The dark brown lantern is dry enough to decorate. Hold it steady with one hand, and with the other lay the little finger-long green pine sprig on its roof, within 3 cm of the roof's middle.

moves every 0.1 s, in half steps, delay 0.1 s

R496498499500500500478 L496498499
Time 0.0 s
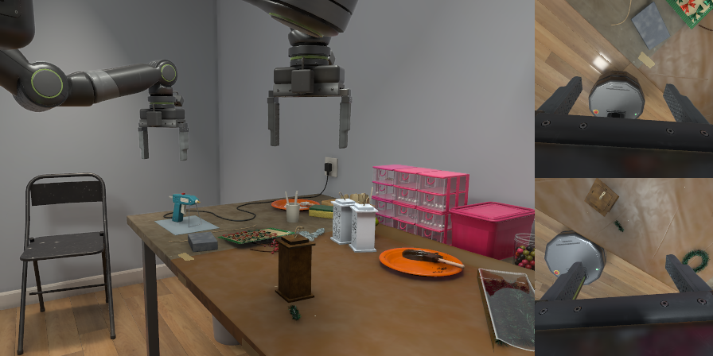C508 R518512430500600500592500462110e510465358 L433527526500600500592500462110e381483475

R495504503500504500500
R495516509500510500500
R495532519500520500500
R492546529500528500500
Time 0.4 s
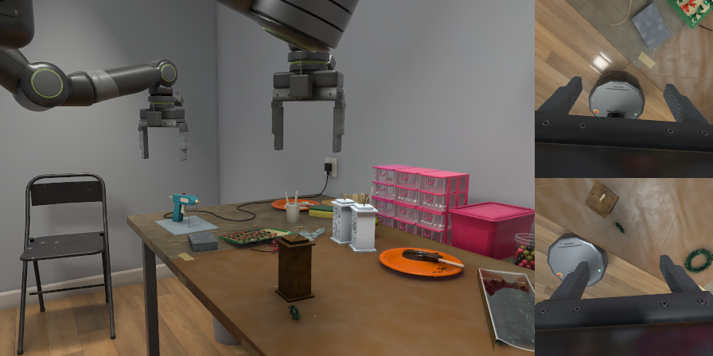C508 R517516433499600500589501454088e508472361 L433527526500600500592500462110e381483475

R493552533501530498500
R493554533501532498500
R491556535501532498500 L497498497
R491556535500532500500
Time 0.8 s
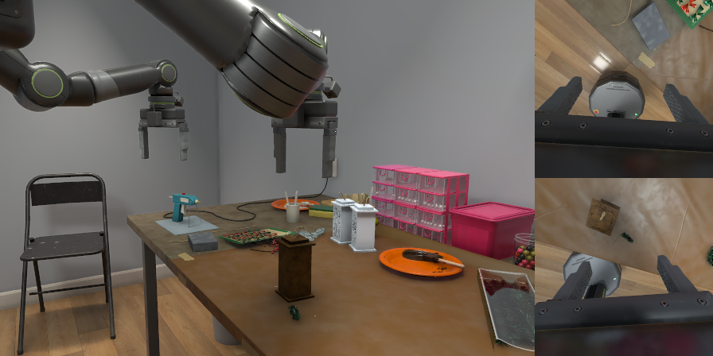C508 R516528441500600500575500434088e499488371 L433527526500600500592500462110e381483475

R491554535500534500500
R493556533501534498500
R493554535501532498500
R491552533501530498500
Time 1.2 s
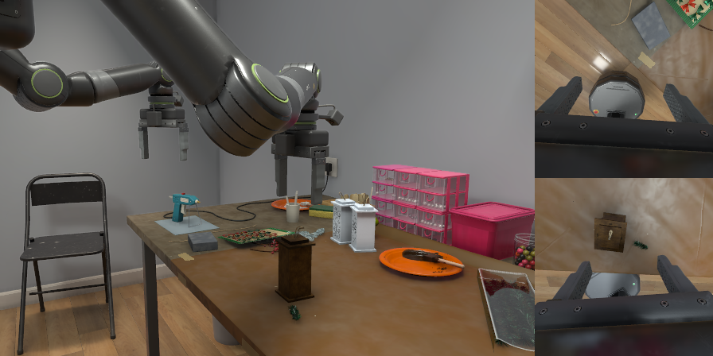C508 R515541449500600499556500417088e490497381 L433527526500600500592500462110e381483475

R493544527502526499500
R495532519502520501500
R497516512500512500500
R497504503
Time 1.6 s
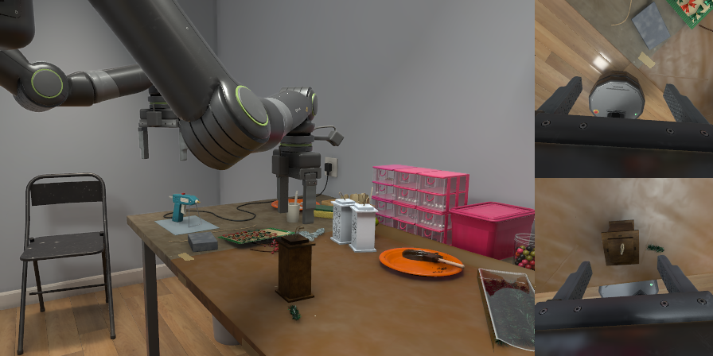C508 R514549454500600500542500409088e486501386 L433527526500600500592500462110e382483475

hold
hold
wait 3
R496496499
hold
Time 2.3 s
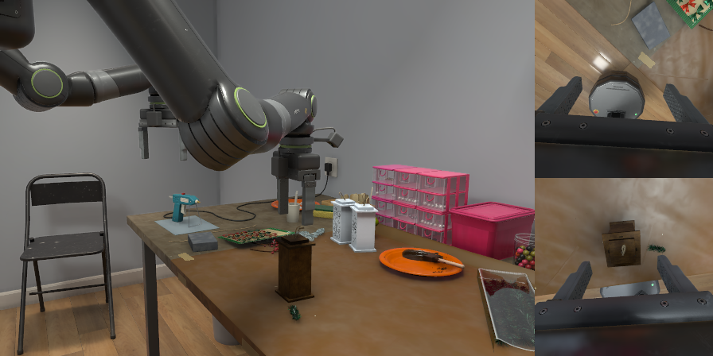C508 R514549454500600500542500409088e486501386 L433527526500600500592500462110e382483475

R497496497
hold
hold
R498516501
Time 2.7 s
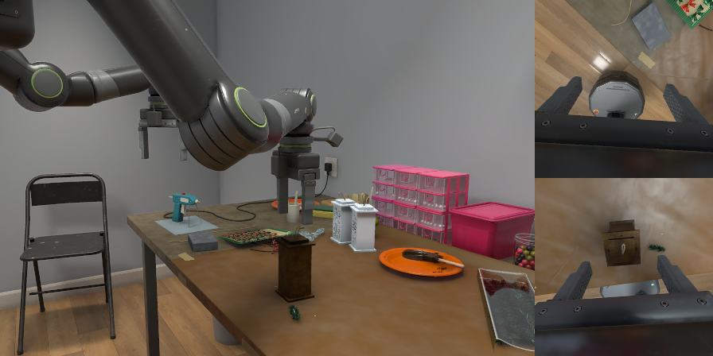C508 R514549453500600500542500409088e486501386 L433527526500600500592500462110e382483475

R497536503
R497554503
R499562502
R498552499
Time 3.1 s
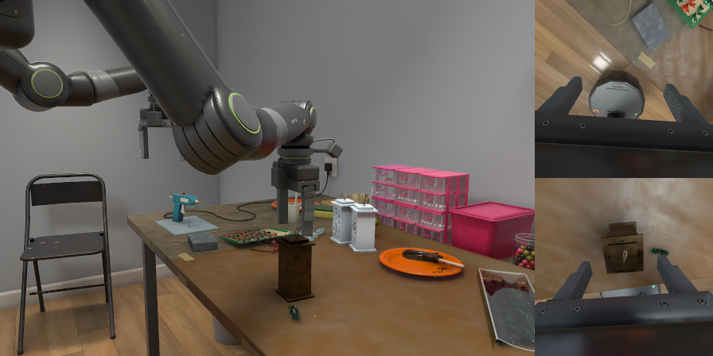C508 R514558454499600500542500409088e482504388 L433527526500600500592500462110e382483475

R498532499
R496514499
hold
hold
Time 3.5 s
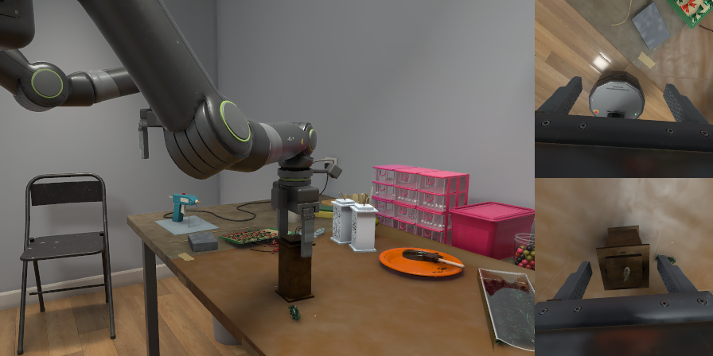C508 R514565454500600500542500409088e480505389 L433527526500600500592500462110e382483475

R499496498501500498470
hold
R498498499500500500500
hold
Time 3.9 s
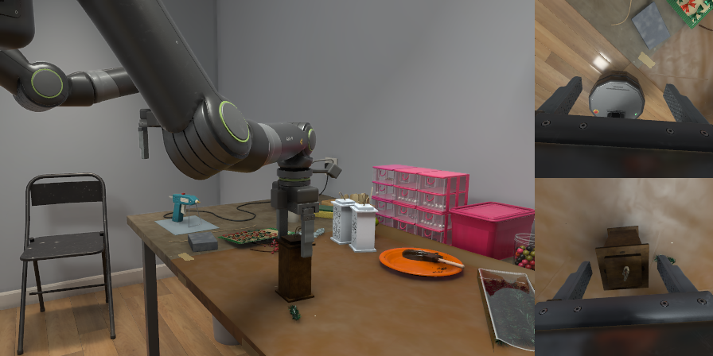C508 R514565454500600500542500409083e480505389 L433527526500600500592500462110e382483475

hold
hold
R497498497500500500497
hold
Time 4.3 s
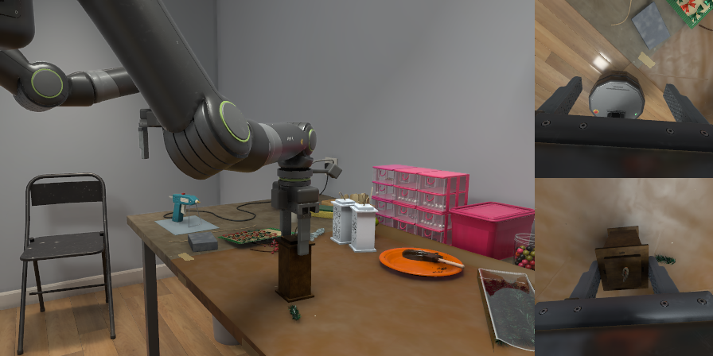C508 R514565454500600500542500409059e480505389 L433527526500600500592500462110e382483475

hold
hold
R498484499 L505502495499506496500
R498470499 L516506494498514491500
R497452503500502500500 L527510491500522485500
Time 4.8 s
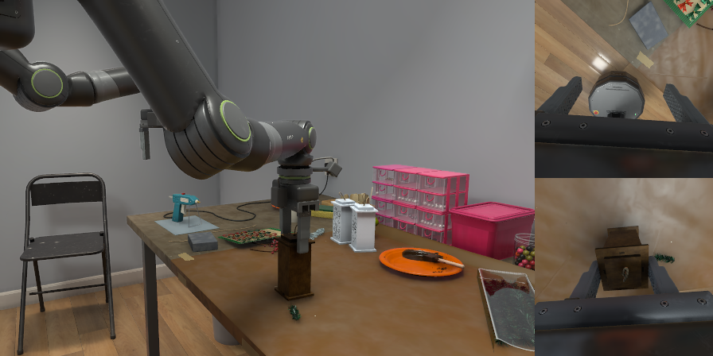C508 R514562454500600500542500409059e481504388 L435528526503600499590497457110e382483475

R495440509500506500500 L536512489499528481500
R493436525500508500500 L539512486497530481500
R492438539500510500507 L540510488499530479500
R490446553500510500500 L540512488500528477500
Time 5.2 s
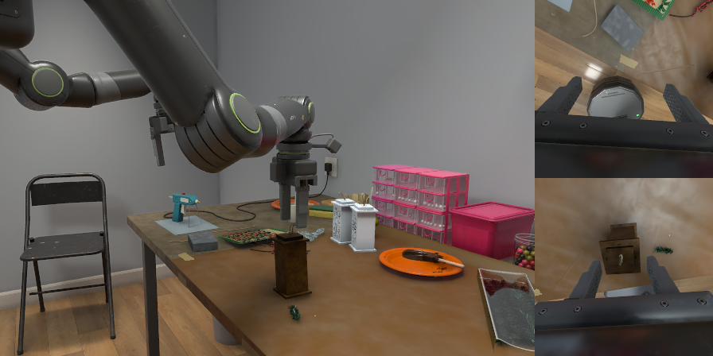C508 R513549460500600500537500407056e484502392 L444531523517598496577484439110e382483475

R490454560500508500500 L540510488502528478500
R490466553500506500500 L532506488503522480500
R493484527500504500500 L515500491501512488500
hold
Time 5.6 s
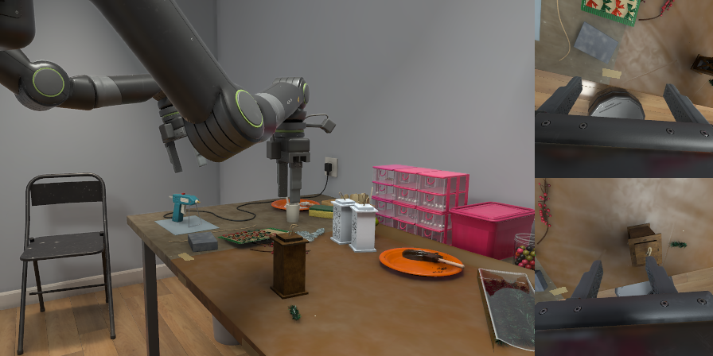C508 R512542470500600500532500405057e484500403 L452533522529595493564475427110e382483474

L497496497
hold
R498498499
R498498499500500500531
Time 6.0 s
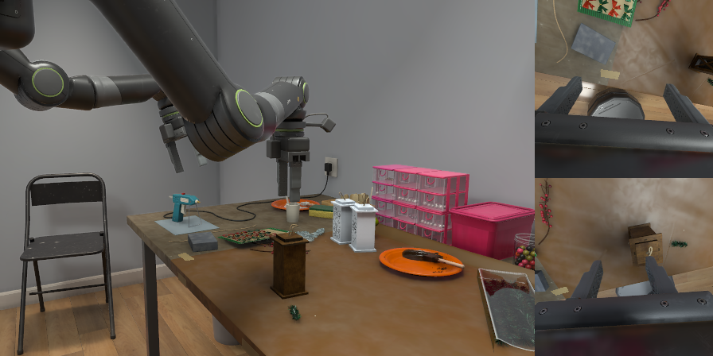C508 R512542470500600500532500405057e484500403 L452533521529595493564475427110e382483474

R497502495
R495508486500498500500
R496516476500494500500
R496524468501492498500
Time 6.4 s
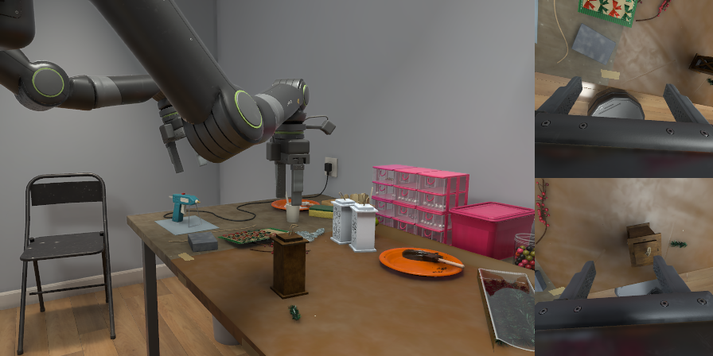C508 R512545467500600500535500406088e484501400 L452533522529595493564475427110e382483474

R497528464501492498500
R497528464500492500500
R498524470500494500500
R495518478500494500500
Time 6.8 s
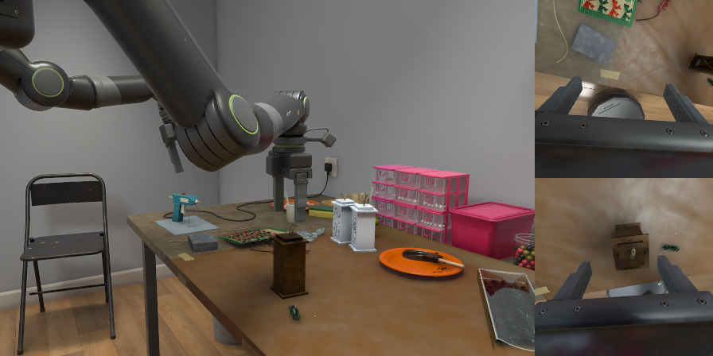C508 R512551460500600500539500408088e482503393 L452533522529595493564475427110e382483474

R495532488
R497560495
R497564497
R496542499
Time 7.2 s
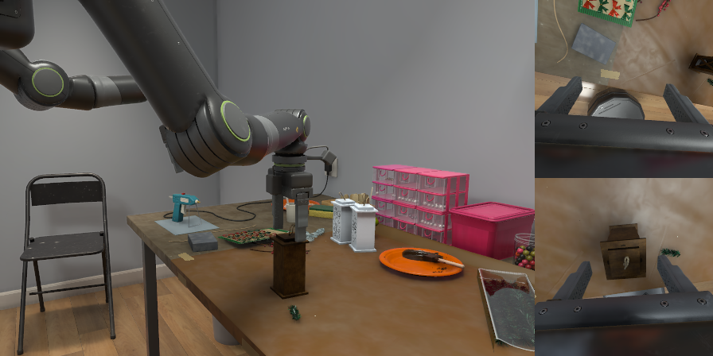C508 R511563459500600500541500409088e479505393 L452533522529595493564475427110e382483474

R498520499
hold
hold
R496496499500500500469
hold
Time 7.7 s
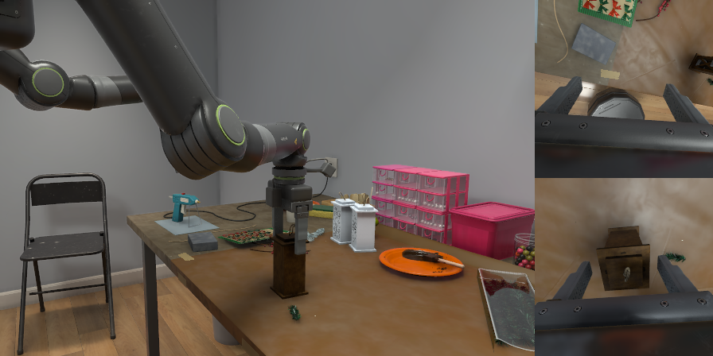C508 R511565459500600500541500409088e478506393 L452533522529595493564475427110e382483474

R498498499
hold
hold
hold
hold
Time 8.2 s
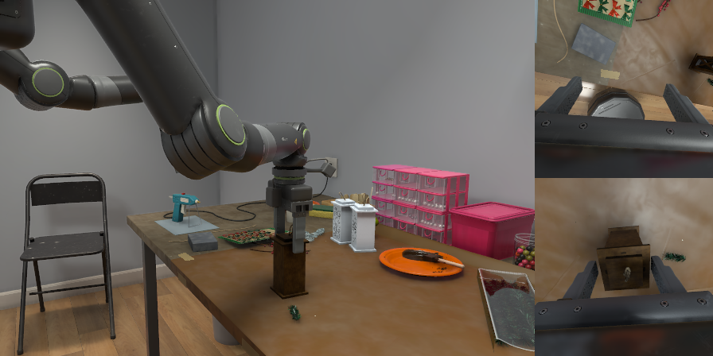C508 R511565459500600500541500409060e478505393 L452533522529595493564475427110e382483474

hold
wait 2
R497476497 L507500496502506494480
R498454501501502498500 L519502493503512488500
R496432515501506498500 L528502487503518482500
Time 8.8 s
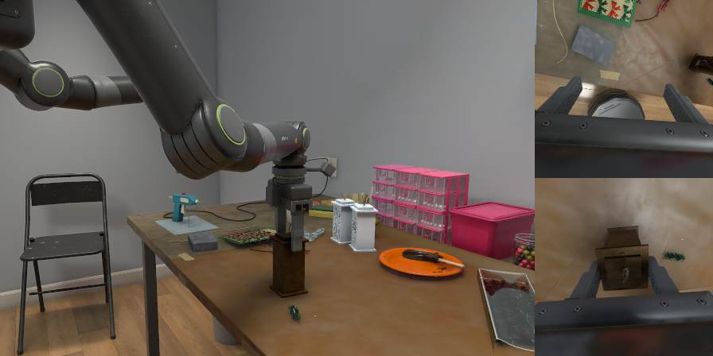C508 R511562459500600500541500409059e479505392 L453533521532595493561474425110e382483474

R494416531500510500500 L537502485504524476500
R491420556500512500500 L540502488507526473500
R490432576500512500500 L542502488507524473500
R487446588500512500500 L542500488510522472500
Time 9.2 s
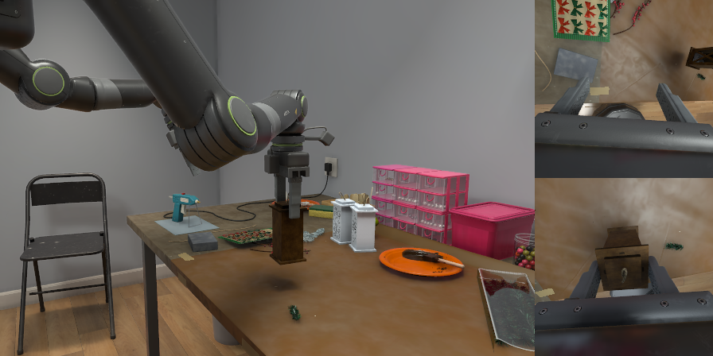C508 R510544470500600500533500405059e482501403 L464535519548587489539468413090e383482475

R488454592500512500500 L540496490510520472500
R487458594500512500500 L538496489512518470500
R487458594500512500500 L539494492515516469500
R487460594500512500500 L537494493516514469500
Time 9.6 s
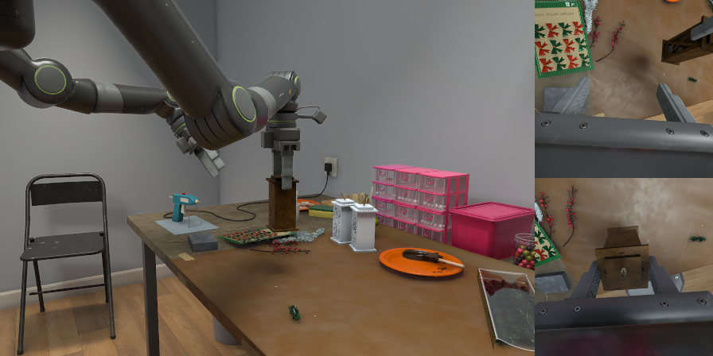C508 R508536489500600500525500403059e480494425 L472535517563577489521469407090e383482475

R486460593502512499500 L533492500518510470500
R484460593502512499500 L530494504520506472500
R478460591500512500500 L529494508524504473500
R459462584500512500500 L524494512528502474500
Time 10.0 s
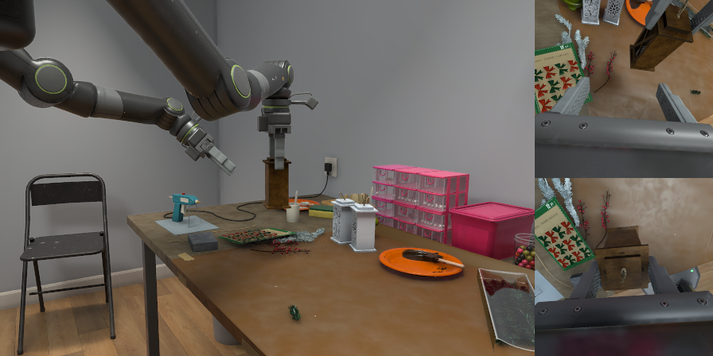C508 R505528510500600500515500401059e477480445 L481534518577563494508481402090e384480475

R440468569502510499500 L514498518527498478500
R423478542502506499500 L506498516523494483500
R413486514 L499498512517494490500
R428494497
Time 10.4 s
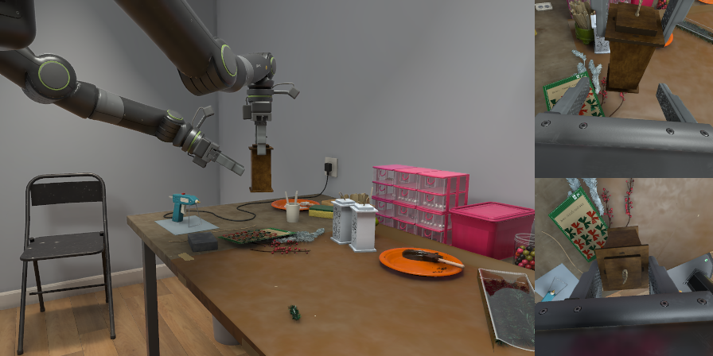C508 R492523523500600500509500400059e468477453 L485535523586551506509498400090e385479476

R452496493 L493494496502498499500
R476498496
hold
hold
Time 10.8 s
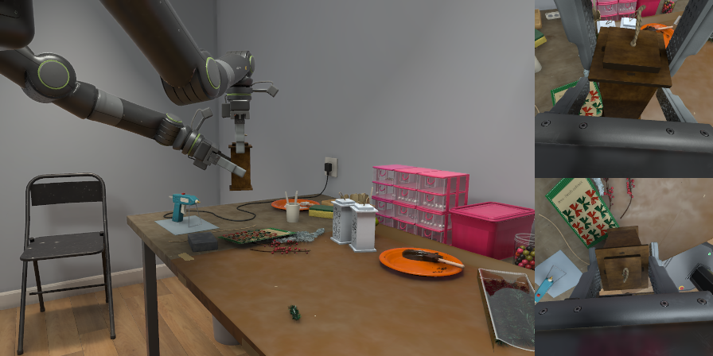C508 R483522523500600500509500400059e464480452 L485535524586550508510500400090e385479476

R497498497 L493494496
hold
hold
R497496497
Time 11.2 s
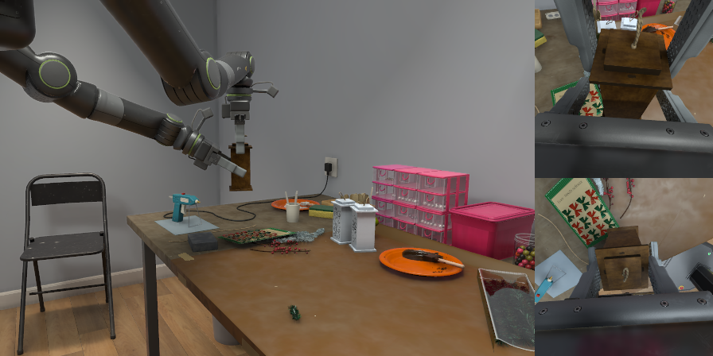C508 R483522523500600500509500400059e464480452 L486535524586550508510500400090e385478476

hold
L491494494500500500460
L492494492500500500460
L492494490500500500460
hold
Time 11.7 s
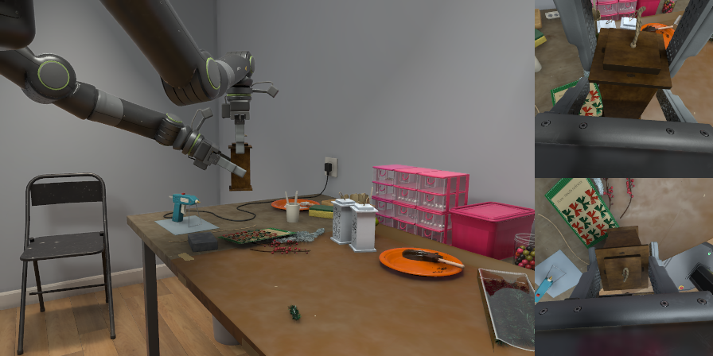C508 R483522523500600500509500400059e464480452 L485535523586550508510500400070e385480475

L493494494500500500469
hold
hold
hold
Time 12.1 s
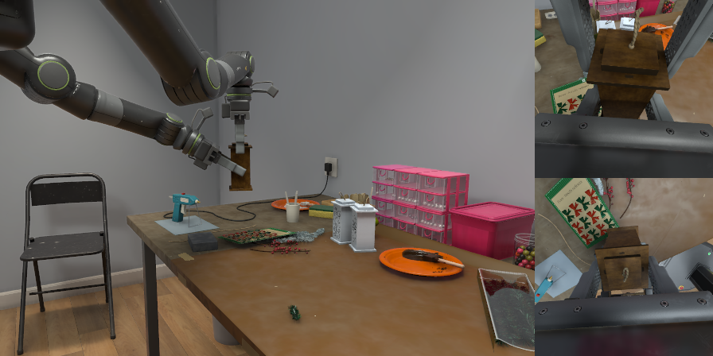C508 R483522523500600500509500400059e464480452 L486535523586550508510500400050e385479475

L491494494
hold
hold
L493494494501500498497
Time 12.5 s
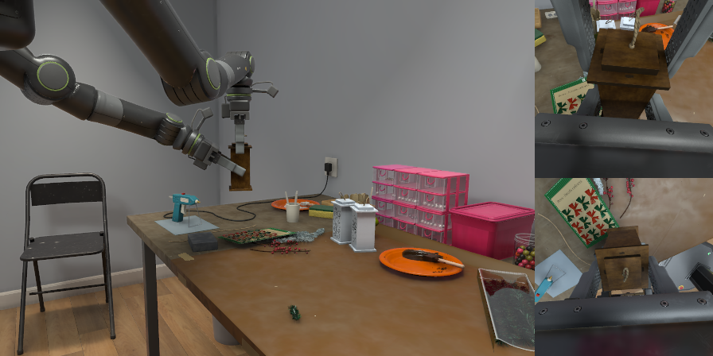C508 R483522523500600500509500400059e464480452 L486535523586550508510500400049e385480475

hold
hold
R496498499500500500535
hold
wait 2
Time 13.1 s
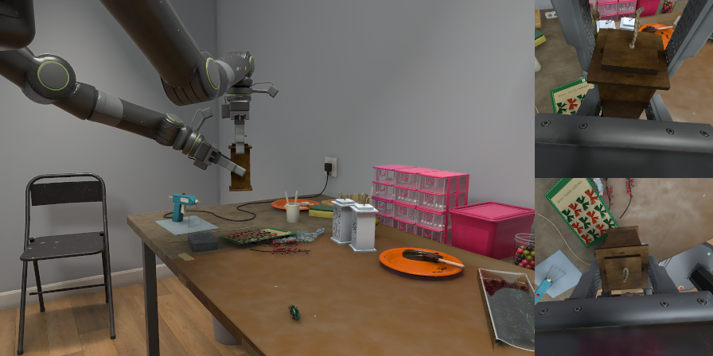C508 R483522523500600500509500400067e464480452 L486535523586550508510499400049e385479475

hold
hold
hold
hold
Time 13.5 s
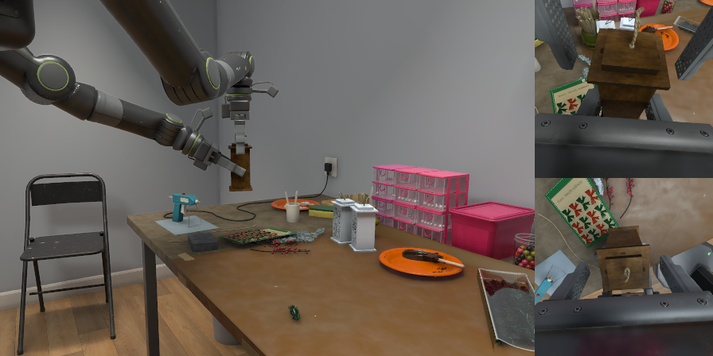C508 R483522523500600500509500400094e464480452 L486535523586550508510500400049e385480475

R501496496
R521496499
R544498499
R567506489500504500500
R579514475500510500500
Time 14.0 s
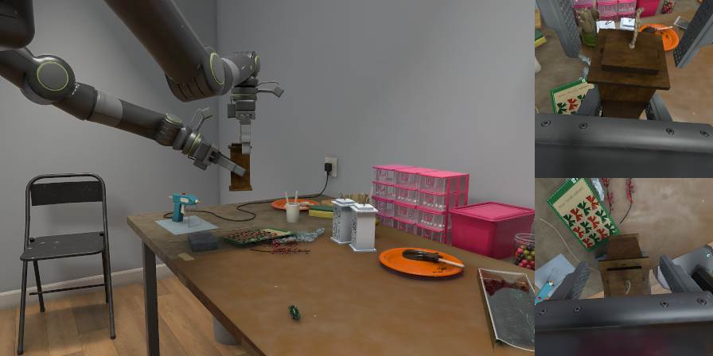C508 R490523523500600500509500400094e470477453 L485535523586550508510500400049e385480475

R562524452500522500500
R536534433500532500460
R519540422501536498460
R509538420501536498460
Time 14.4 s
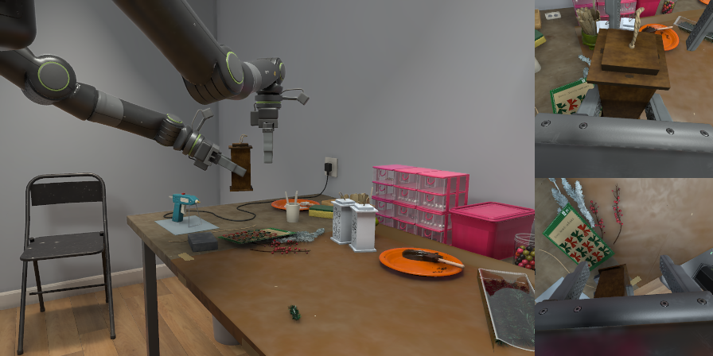C508 R503529512500600500490500400094e476485441 L486535523586550508510500400049e385480475

R506540421500536500500
R506542423499536502500
R506540421500538500460
R505540421500538500460
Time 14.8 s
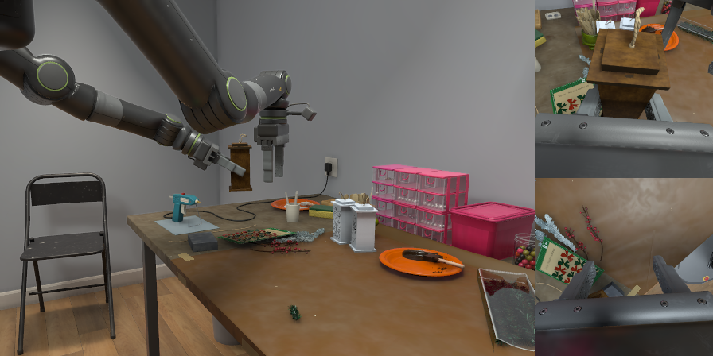C508 R506540493500600500459500409055e478496425 L486535523586550508510500400049e385480475

R505540421500536500500
R505540421500536500500
R506540423500536500500
R506542423500536500500
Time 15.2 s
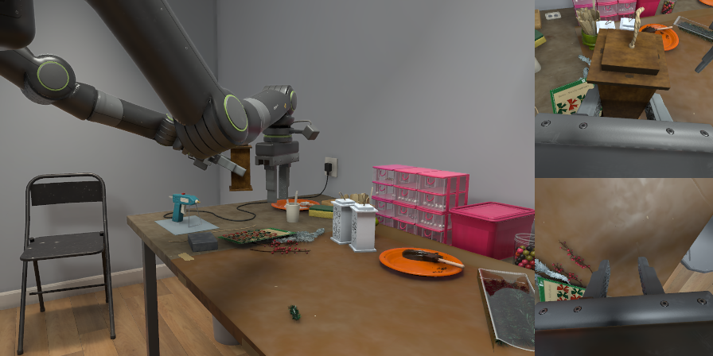C508 R507549475500600501435500424030e478503408 L486535523586550508510500400049e385480475

R506542421500536500500
R506540421500536500500
R506540421500536500500
R504540422500538500500
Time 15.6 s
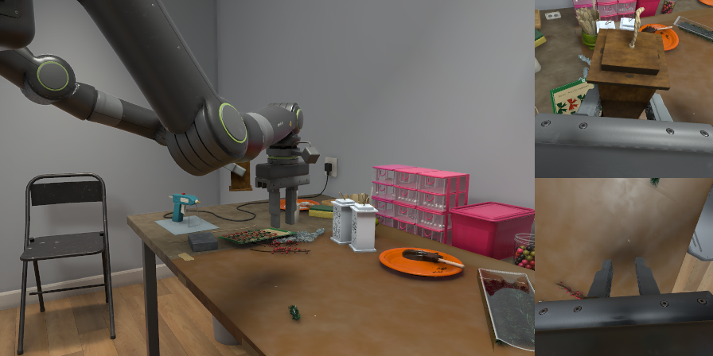C508 R509559458500600501417500445030e479505391 L486535523586550508510500400049e385480475

R506540423500538500500
R506540423500536500500
R506540423500536500500
R505538427500534500500
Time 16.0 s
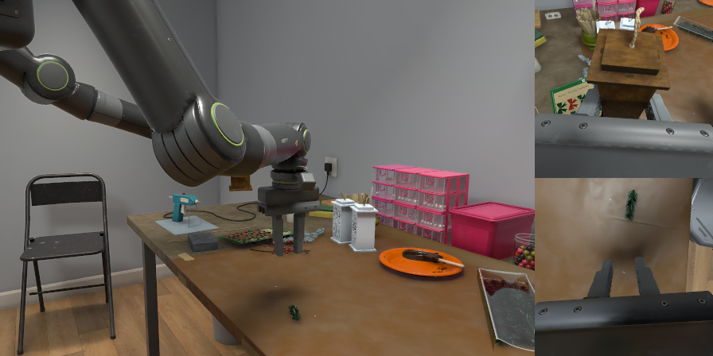C508 R511567443500600500405500467030e478505376 L485535523586550508510500400049e385480475

R504530439498528499500
R501520457500518500500
R499508479500510500500
hold
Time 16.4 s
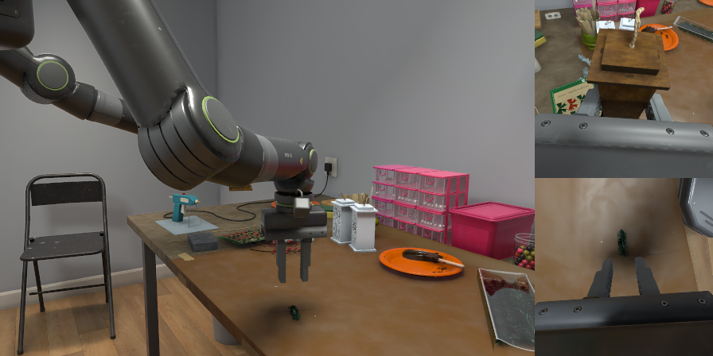C508 R512574431500600500401500485030e478504368 L485535523586550508510500400049e385479475

R498498499
hold
R498500499
R498516501500496500500
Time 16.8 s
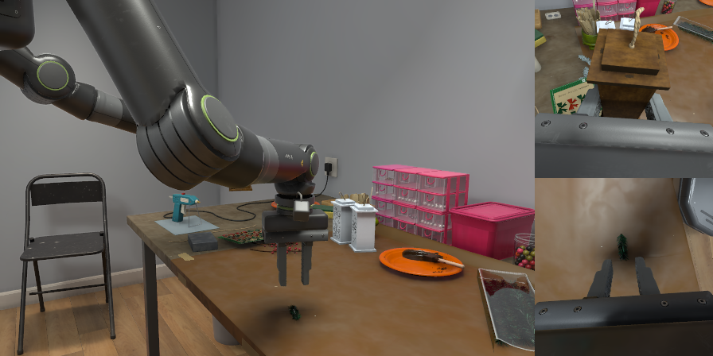C508 R512574431500600500401500486030e478504368 L485535523586550508510500400049e385479475

R499536504500492500500
R499552504501492498500
R498558501
R498544501500498500500
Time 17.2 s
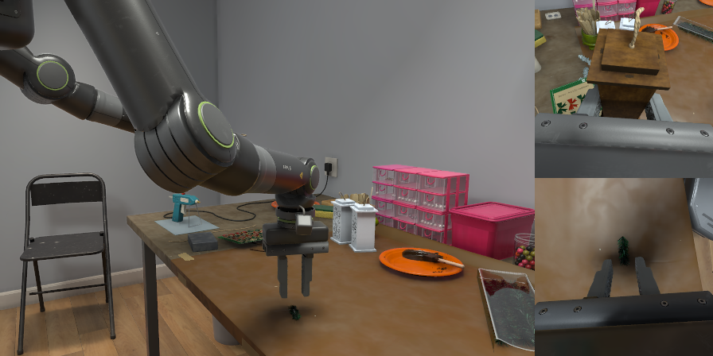C508 R513585432500600500402500482030e475507373 L485535523586550508510500400049e385479475

R498526501
R499510498
hold
R498498499
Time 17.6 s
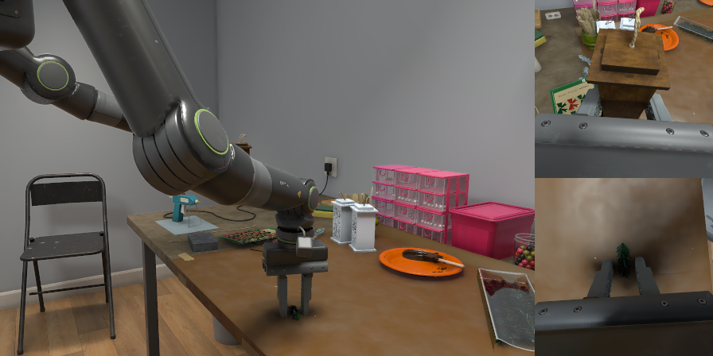C508 R513589432500600500402500481030e474507375 L485535523586550508510500400049e385480475

R498498499501500498481
hold
hold
hold
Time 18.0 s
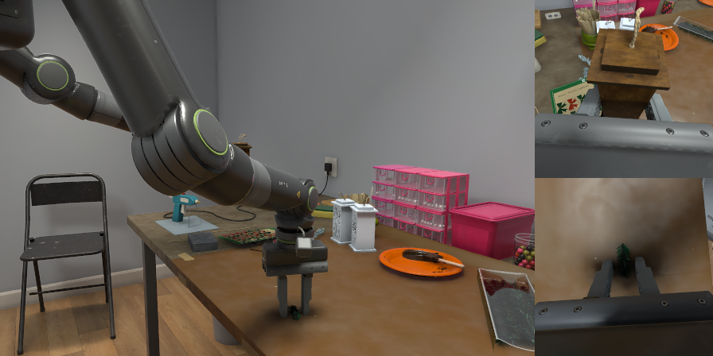C508 R513589432500600500402500481030e474507375 L485535523586550508510500400049e385480475

hold
hold
hold
hold
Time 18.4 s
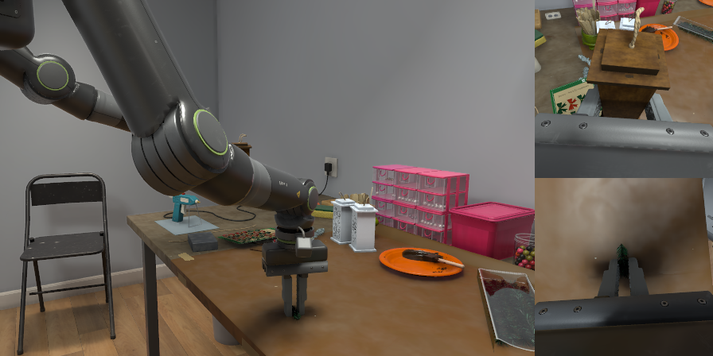C508 R513589432500600500402500481012e474507375 L485535523586550508510500400049e385480475

R498474501500498500500
R497450505500496500500
R493432519500484500500
R488422536500472500500
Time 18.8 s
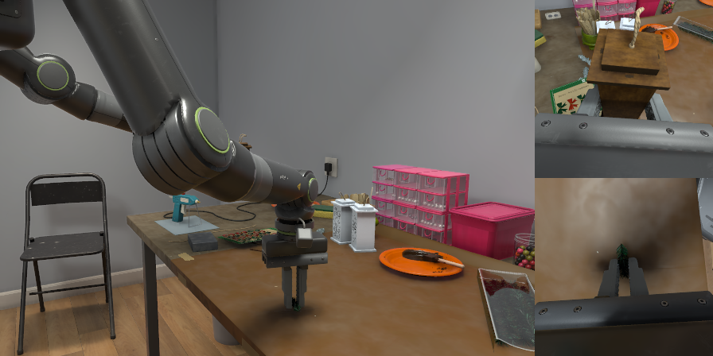C508 R512582433500600500402500478012e475506373 L485535523586550508510500400049e385479475

R486420552500466500500
R484428562500464500500
R482434568500462500500
R480436569499462502500
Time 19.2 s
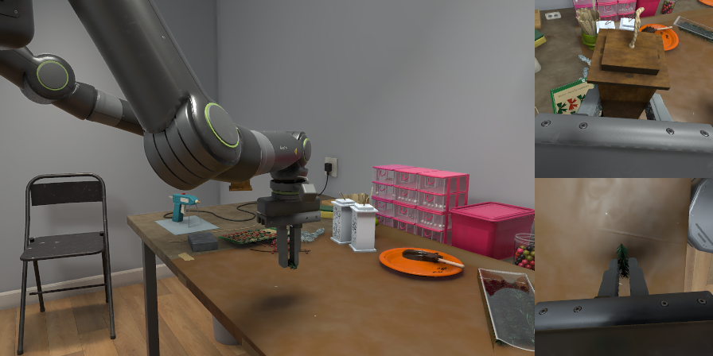C508 R509564448500600500413501450012e478506381 L485535523586550508510500400049e385479475

R479436571500464500500
R481436572500464500500
R481438572500464500500
R482438570500464500500
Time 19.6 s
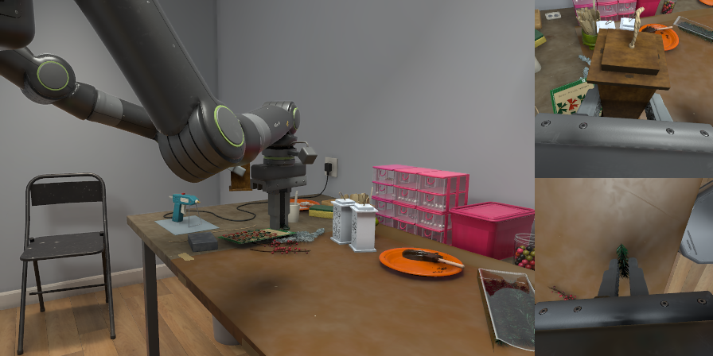C508 R506551462500600500428500430012e478505396 L485535523586550508510500400049e385480475

R480438569500464500500
R482436570500464500500
R479438571501464498500
R479438571502464499500
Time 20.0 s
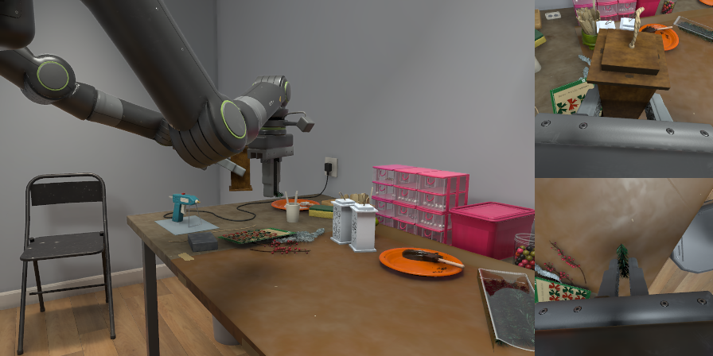C508 R502538478500600500451500413012e477501413 L486535523586550508510500400049e385480475

R479438571504464499500
R482438570507464498500
R482438570507464496500
R482438570507466496500
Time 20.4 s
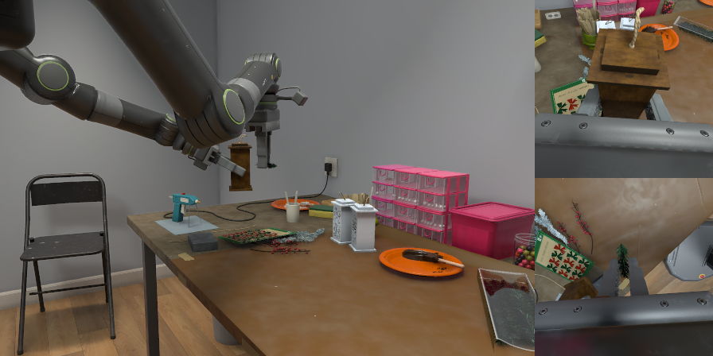C508 R498523496501600505480505402012e476495428 L486535523586550508510500400049e385480475

R482438570505466495500
R483442566503466497500
R484452554501472498500
R488466536501482498500
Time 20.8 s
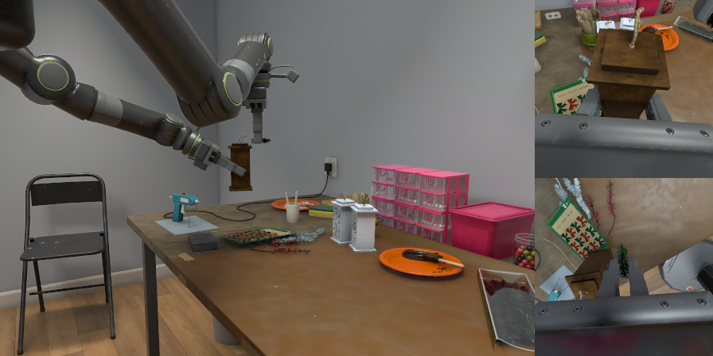C508 R495512509502600508503507400012e474486441 L486535523586550508510500400049e385480475

R492482516501490498500
R495492503
hold
hold
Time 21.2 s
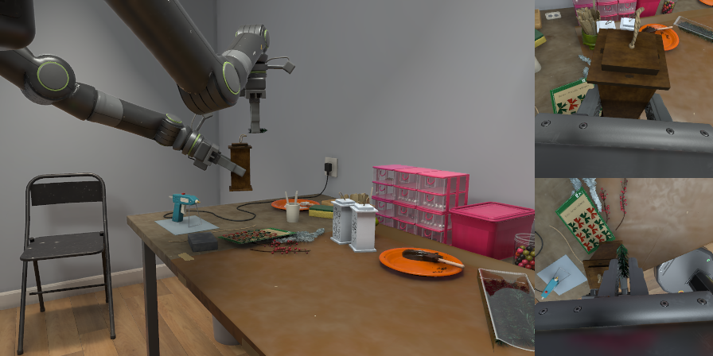C508 R494509513502600507509507401012e474484444 L486535523586550508510500400049e385480475

R483498510
R466498526496500501500
R447498542491500502500
R438500548491500502500
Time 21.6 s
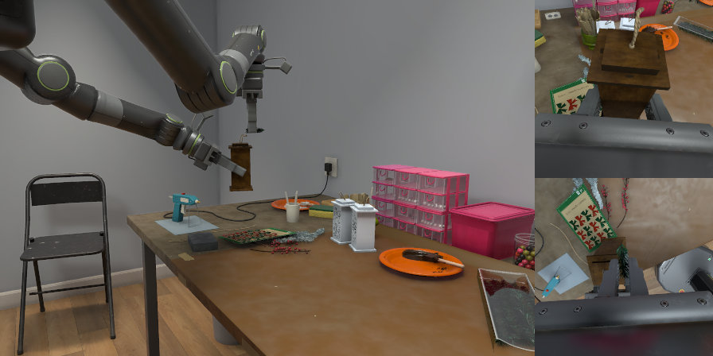C508 R489509517501600505509505401012e469481450 L486535523586550509510500400049e385480475

R446498541493500502500
R462500527496500501500
R480516511
R494532500500500500500
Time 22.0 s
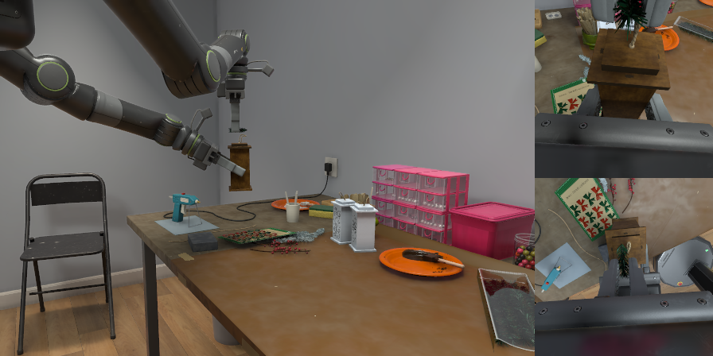C508 R479510525500600500509500400012e463476456 L485535523586550508510500400049e385480475

R497532495
R497518497500500500540
R496506499500500500540
R496500499500500500540
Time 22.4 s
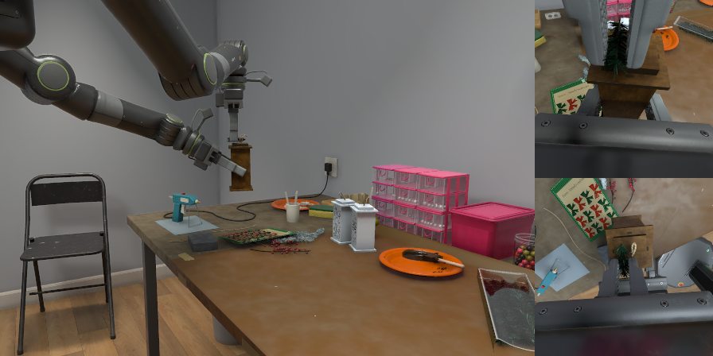C508 R479516525500600500509500400012e462478455 L486535523586550508510500400049e385480475

R497498497500500500540
R497498497502500501540
R497498497502500501540
R497498497500500500539
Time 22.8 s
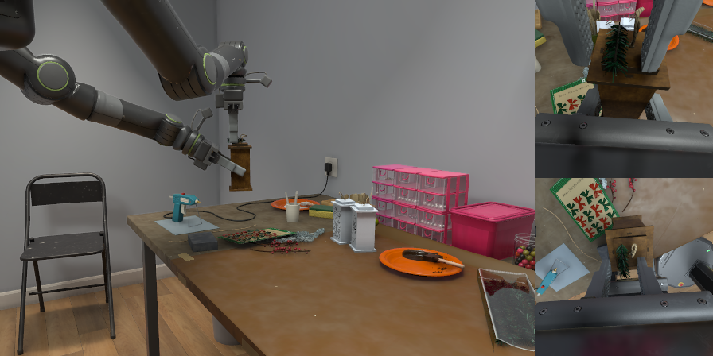C508 R479516525500600500509500400048e462478455 L486535523586550508510500400049e385480475

hold
hold
hold
hold
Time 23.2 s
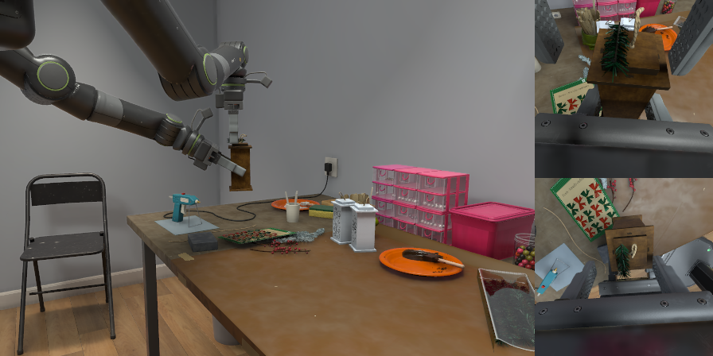C508 R479516525500600500509500400080e462478455 L486535523586550508510500400049e385480475

hold
hold
R511504489
R524512481
R519524484
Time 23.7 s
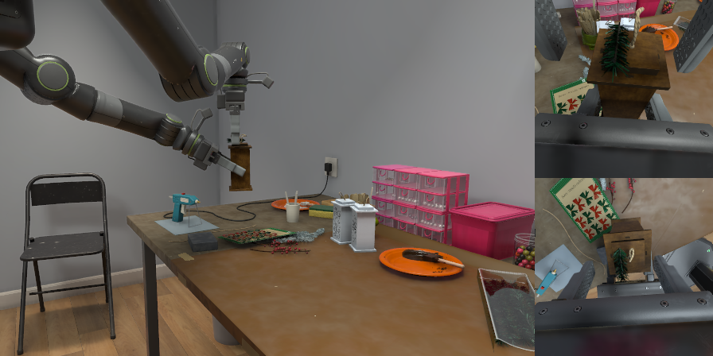C508 R482518523500600500509500400080e464479453 L485535523586550508510500400049e385480475

R506532491
R497522497
hold
hold
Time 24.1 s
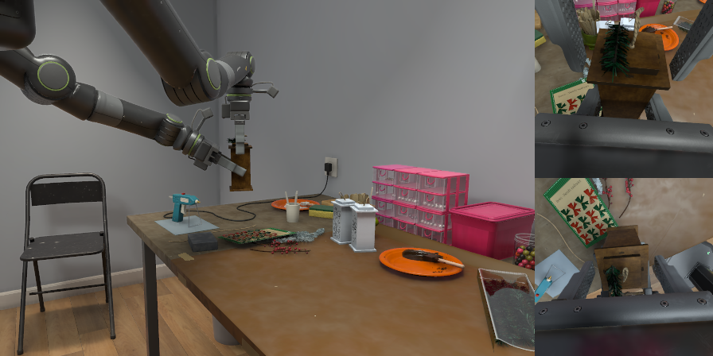C508 R483523523500600500509500400080e464480452 L486535523586550508510500400049e385480475

R499496498501500498478
hold
R497498497500500500500
hold
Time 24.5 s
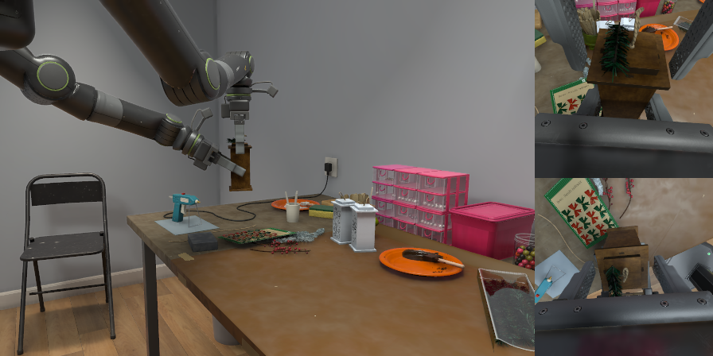C508 R483522523500600500509500400064e464481452 L486535523586550508510500400049e385480475

hold
R497496497500500500497
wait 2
L493494496500500500540
L491494495500500500540
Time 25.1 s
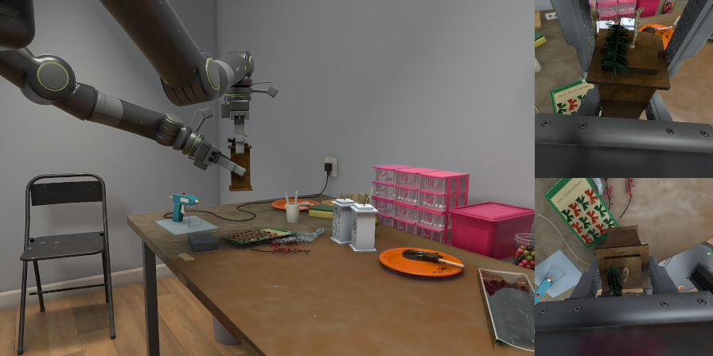C508 R483522523500600500509500400059e464481452 L486535523586550508510500400049e385479475

L491494495500500500540
L491494494500500500540
L493494494500500500531
hold
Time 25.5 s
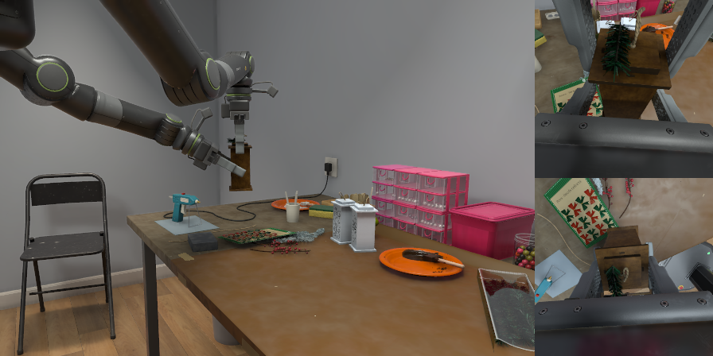C508 R483522523500600500509500400059e464481452 L486535523586550508510500400089e385480475

hold
hold
R506498500 L489492495
R523498500 L484490498
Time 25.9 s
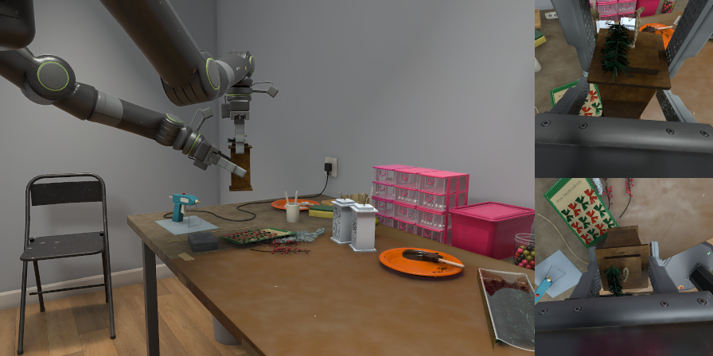C508 R484522523500600500509500400059e464480452 L485535523586550508510500400090e384481474

R542498499 L478490498
R563498496500498500500 L471490499
R574504478500494500500 L469488500
R574516447500492500500 L468488502
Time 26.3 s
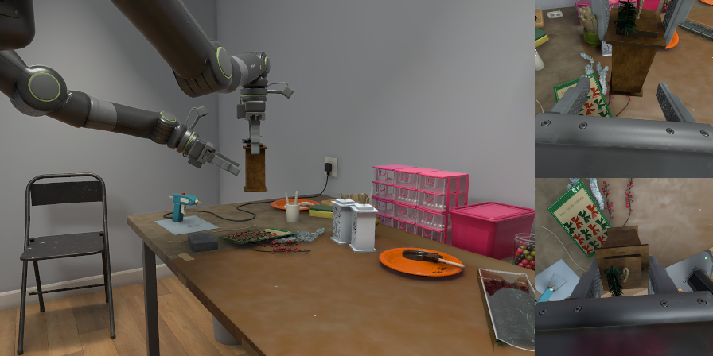C508 R497523522500600500511500401059e472475452 L481533524586550508510500400090e380487471

R558526420500490500500 L473488501
R536530404501488498500 L480490499
R519532397501486498500 L486492496
R513534396500488500500 L490496497
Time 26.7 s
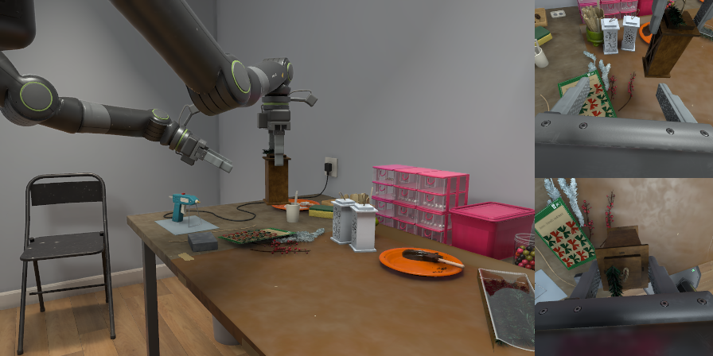C508 R507530502500600500520500402059e479488435 L477532525586550509510500400090e377491468

R511536397500488500500
R511536397500488500500
R511536395500488500500
R511536395498488499500
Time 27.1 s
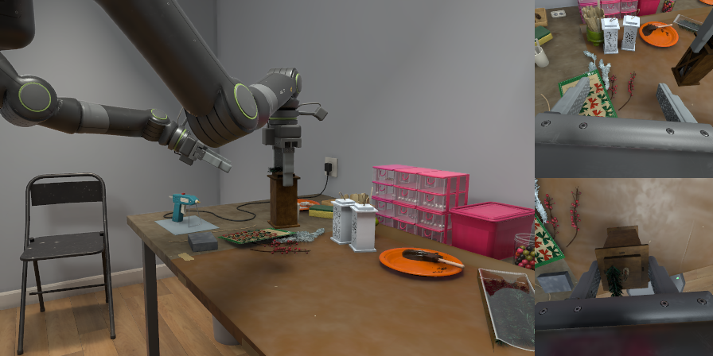C508 R510539479500600501529501404059e483498412 L476532525586550508510500400090e377491469

R510542399498488499500
R511550406500488500500
R507560419500488500500
R506570439500488500500
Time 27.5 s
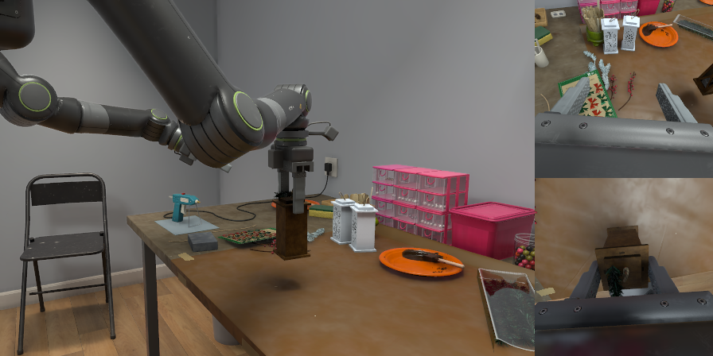C508 R513552457500600501539500408059e484502391 L477532524586550508510500400090e377491469

R503568464500492500500
R500556484
R497538495
R496524499
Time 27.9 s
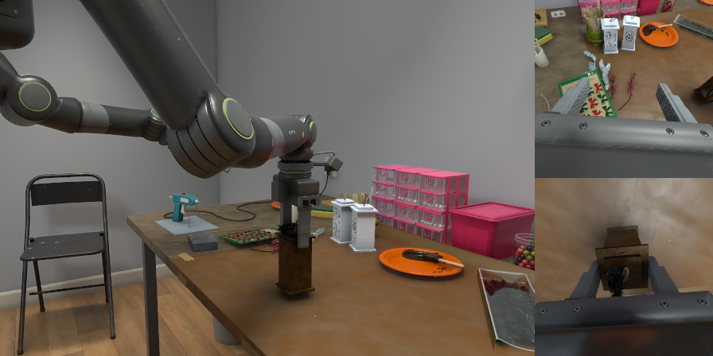C508 R514563454500600500542500409059e481504388 L476532525586550508510500400090e377491469

R496512499
hold
R498498499500498500500
hold
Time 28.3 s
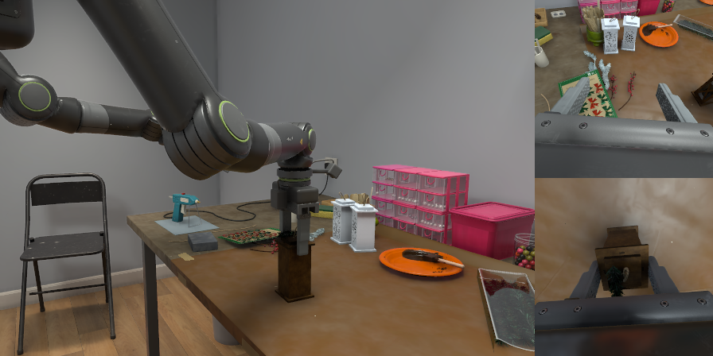C508 R514565454500600500542500409059e480505389 L476532525586550508510500400090e377491469

hold
hold
hold
L495494497
L493494496
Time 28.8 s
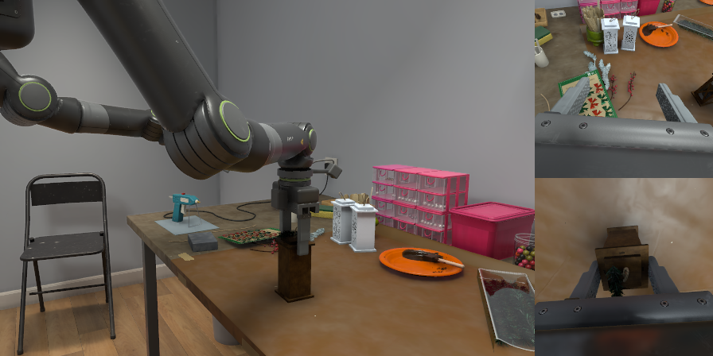C508 R514565454500600500542500409059e480505389 L476532525586550508510500400090e377491469

hold
hold
R498498499500500500536
hold
hold
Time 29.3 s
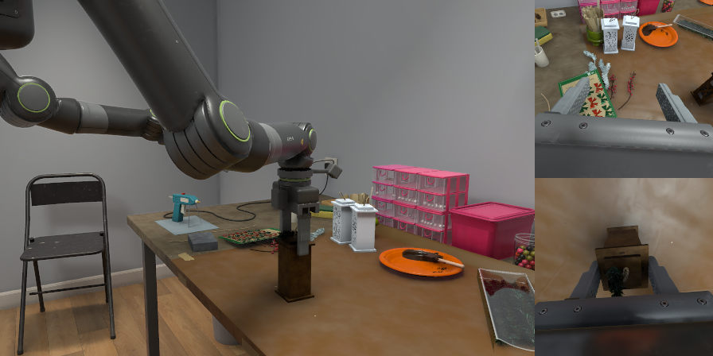C508 R514565454499600500542500409059e480505389 L476532524586550508510500400090e377491468

hold
L497496497
hold
hold
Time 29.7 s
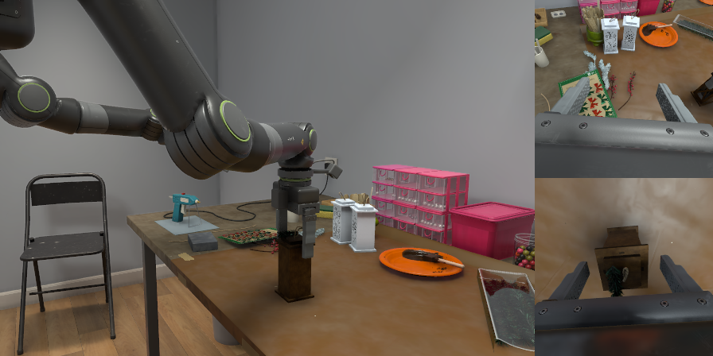C508 R514565454500600500542500409095e480505389 L476532524586550508510500400090e377491468

R497486497
R497470497
R498450499
R498432499
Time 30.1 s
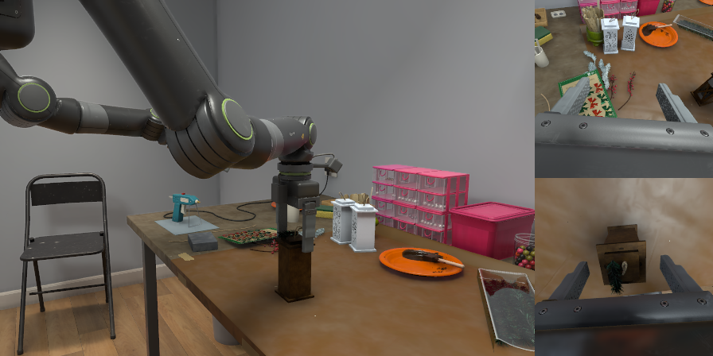C508 R514557454500600500542500409095e482504387 L476532524586550508510500400090e377491468

R498422499
R496422499
R498434499
R498454499
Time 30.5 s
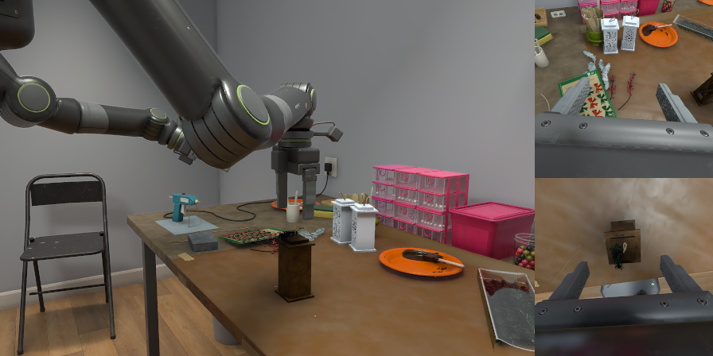C508 R514542454500600500542500409095e488499386 L476532524586550508510500400090e377491468

R496474499
hold
hold
R499498498
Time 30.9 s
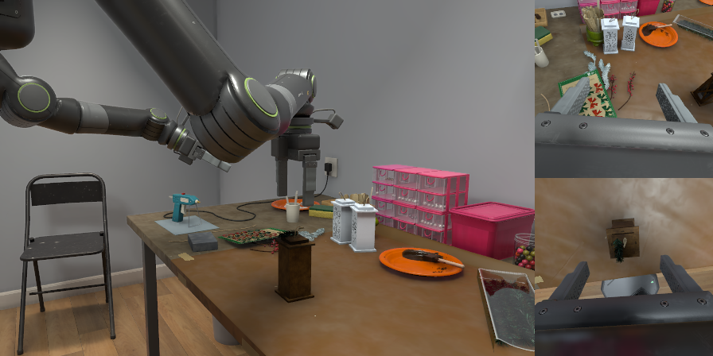C508 R514540454500600500542500409095e489498386 L476532524586550508510500400090e377491468

hold
hold
hold
hold
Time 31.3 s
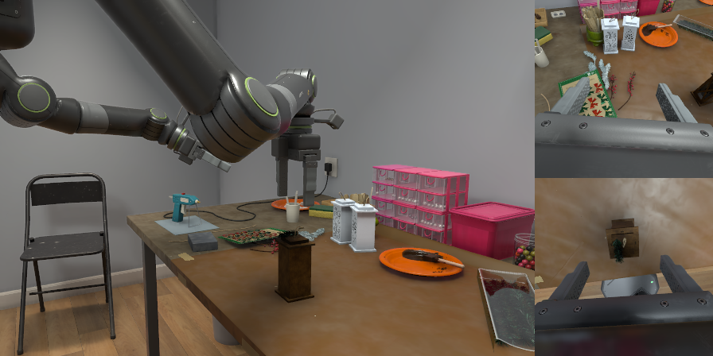C508 R514540454500600500542500409095e489498386 L476532524586550508510500400090e377491468

hold
hold
hold
hold
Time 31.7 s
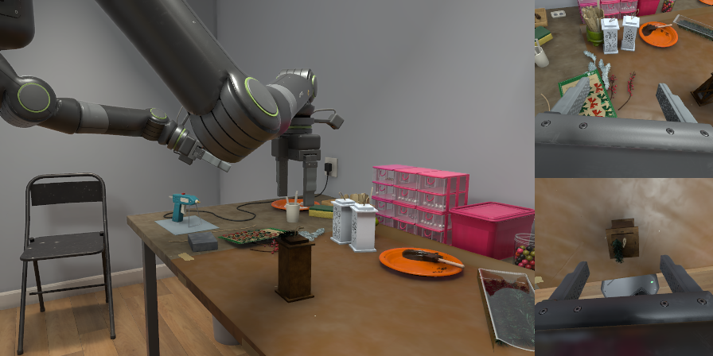C508 R514540454500600500542500409095e489498386 L476532524586550508510500400090e377491468

done
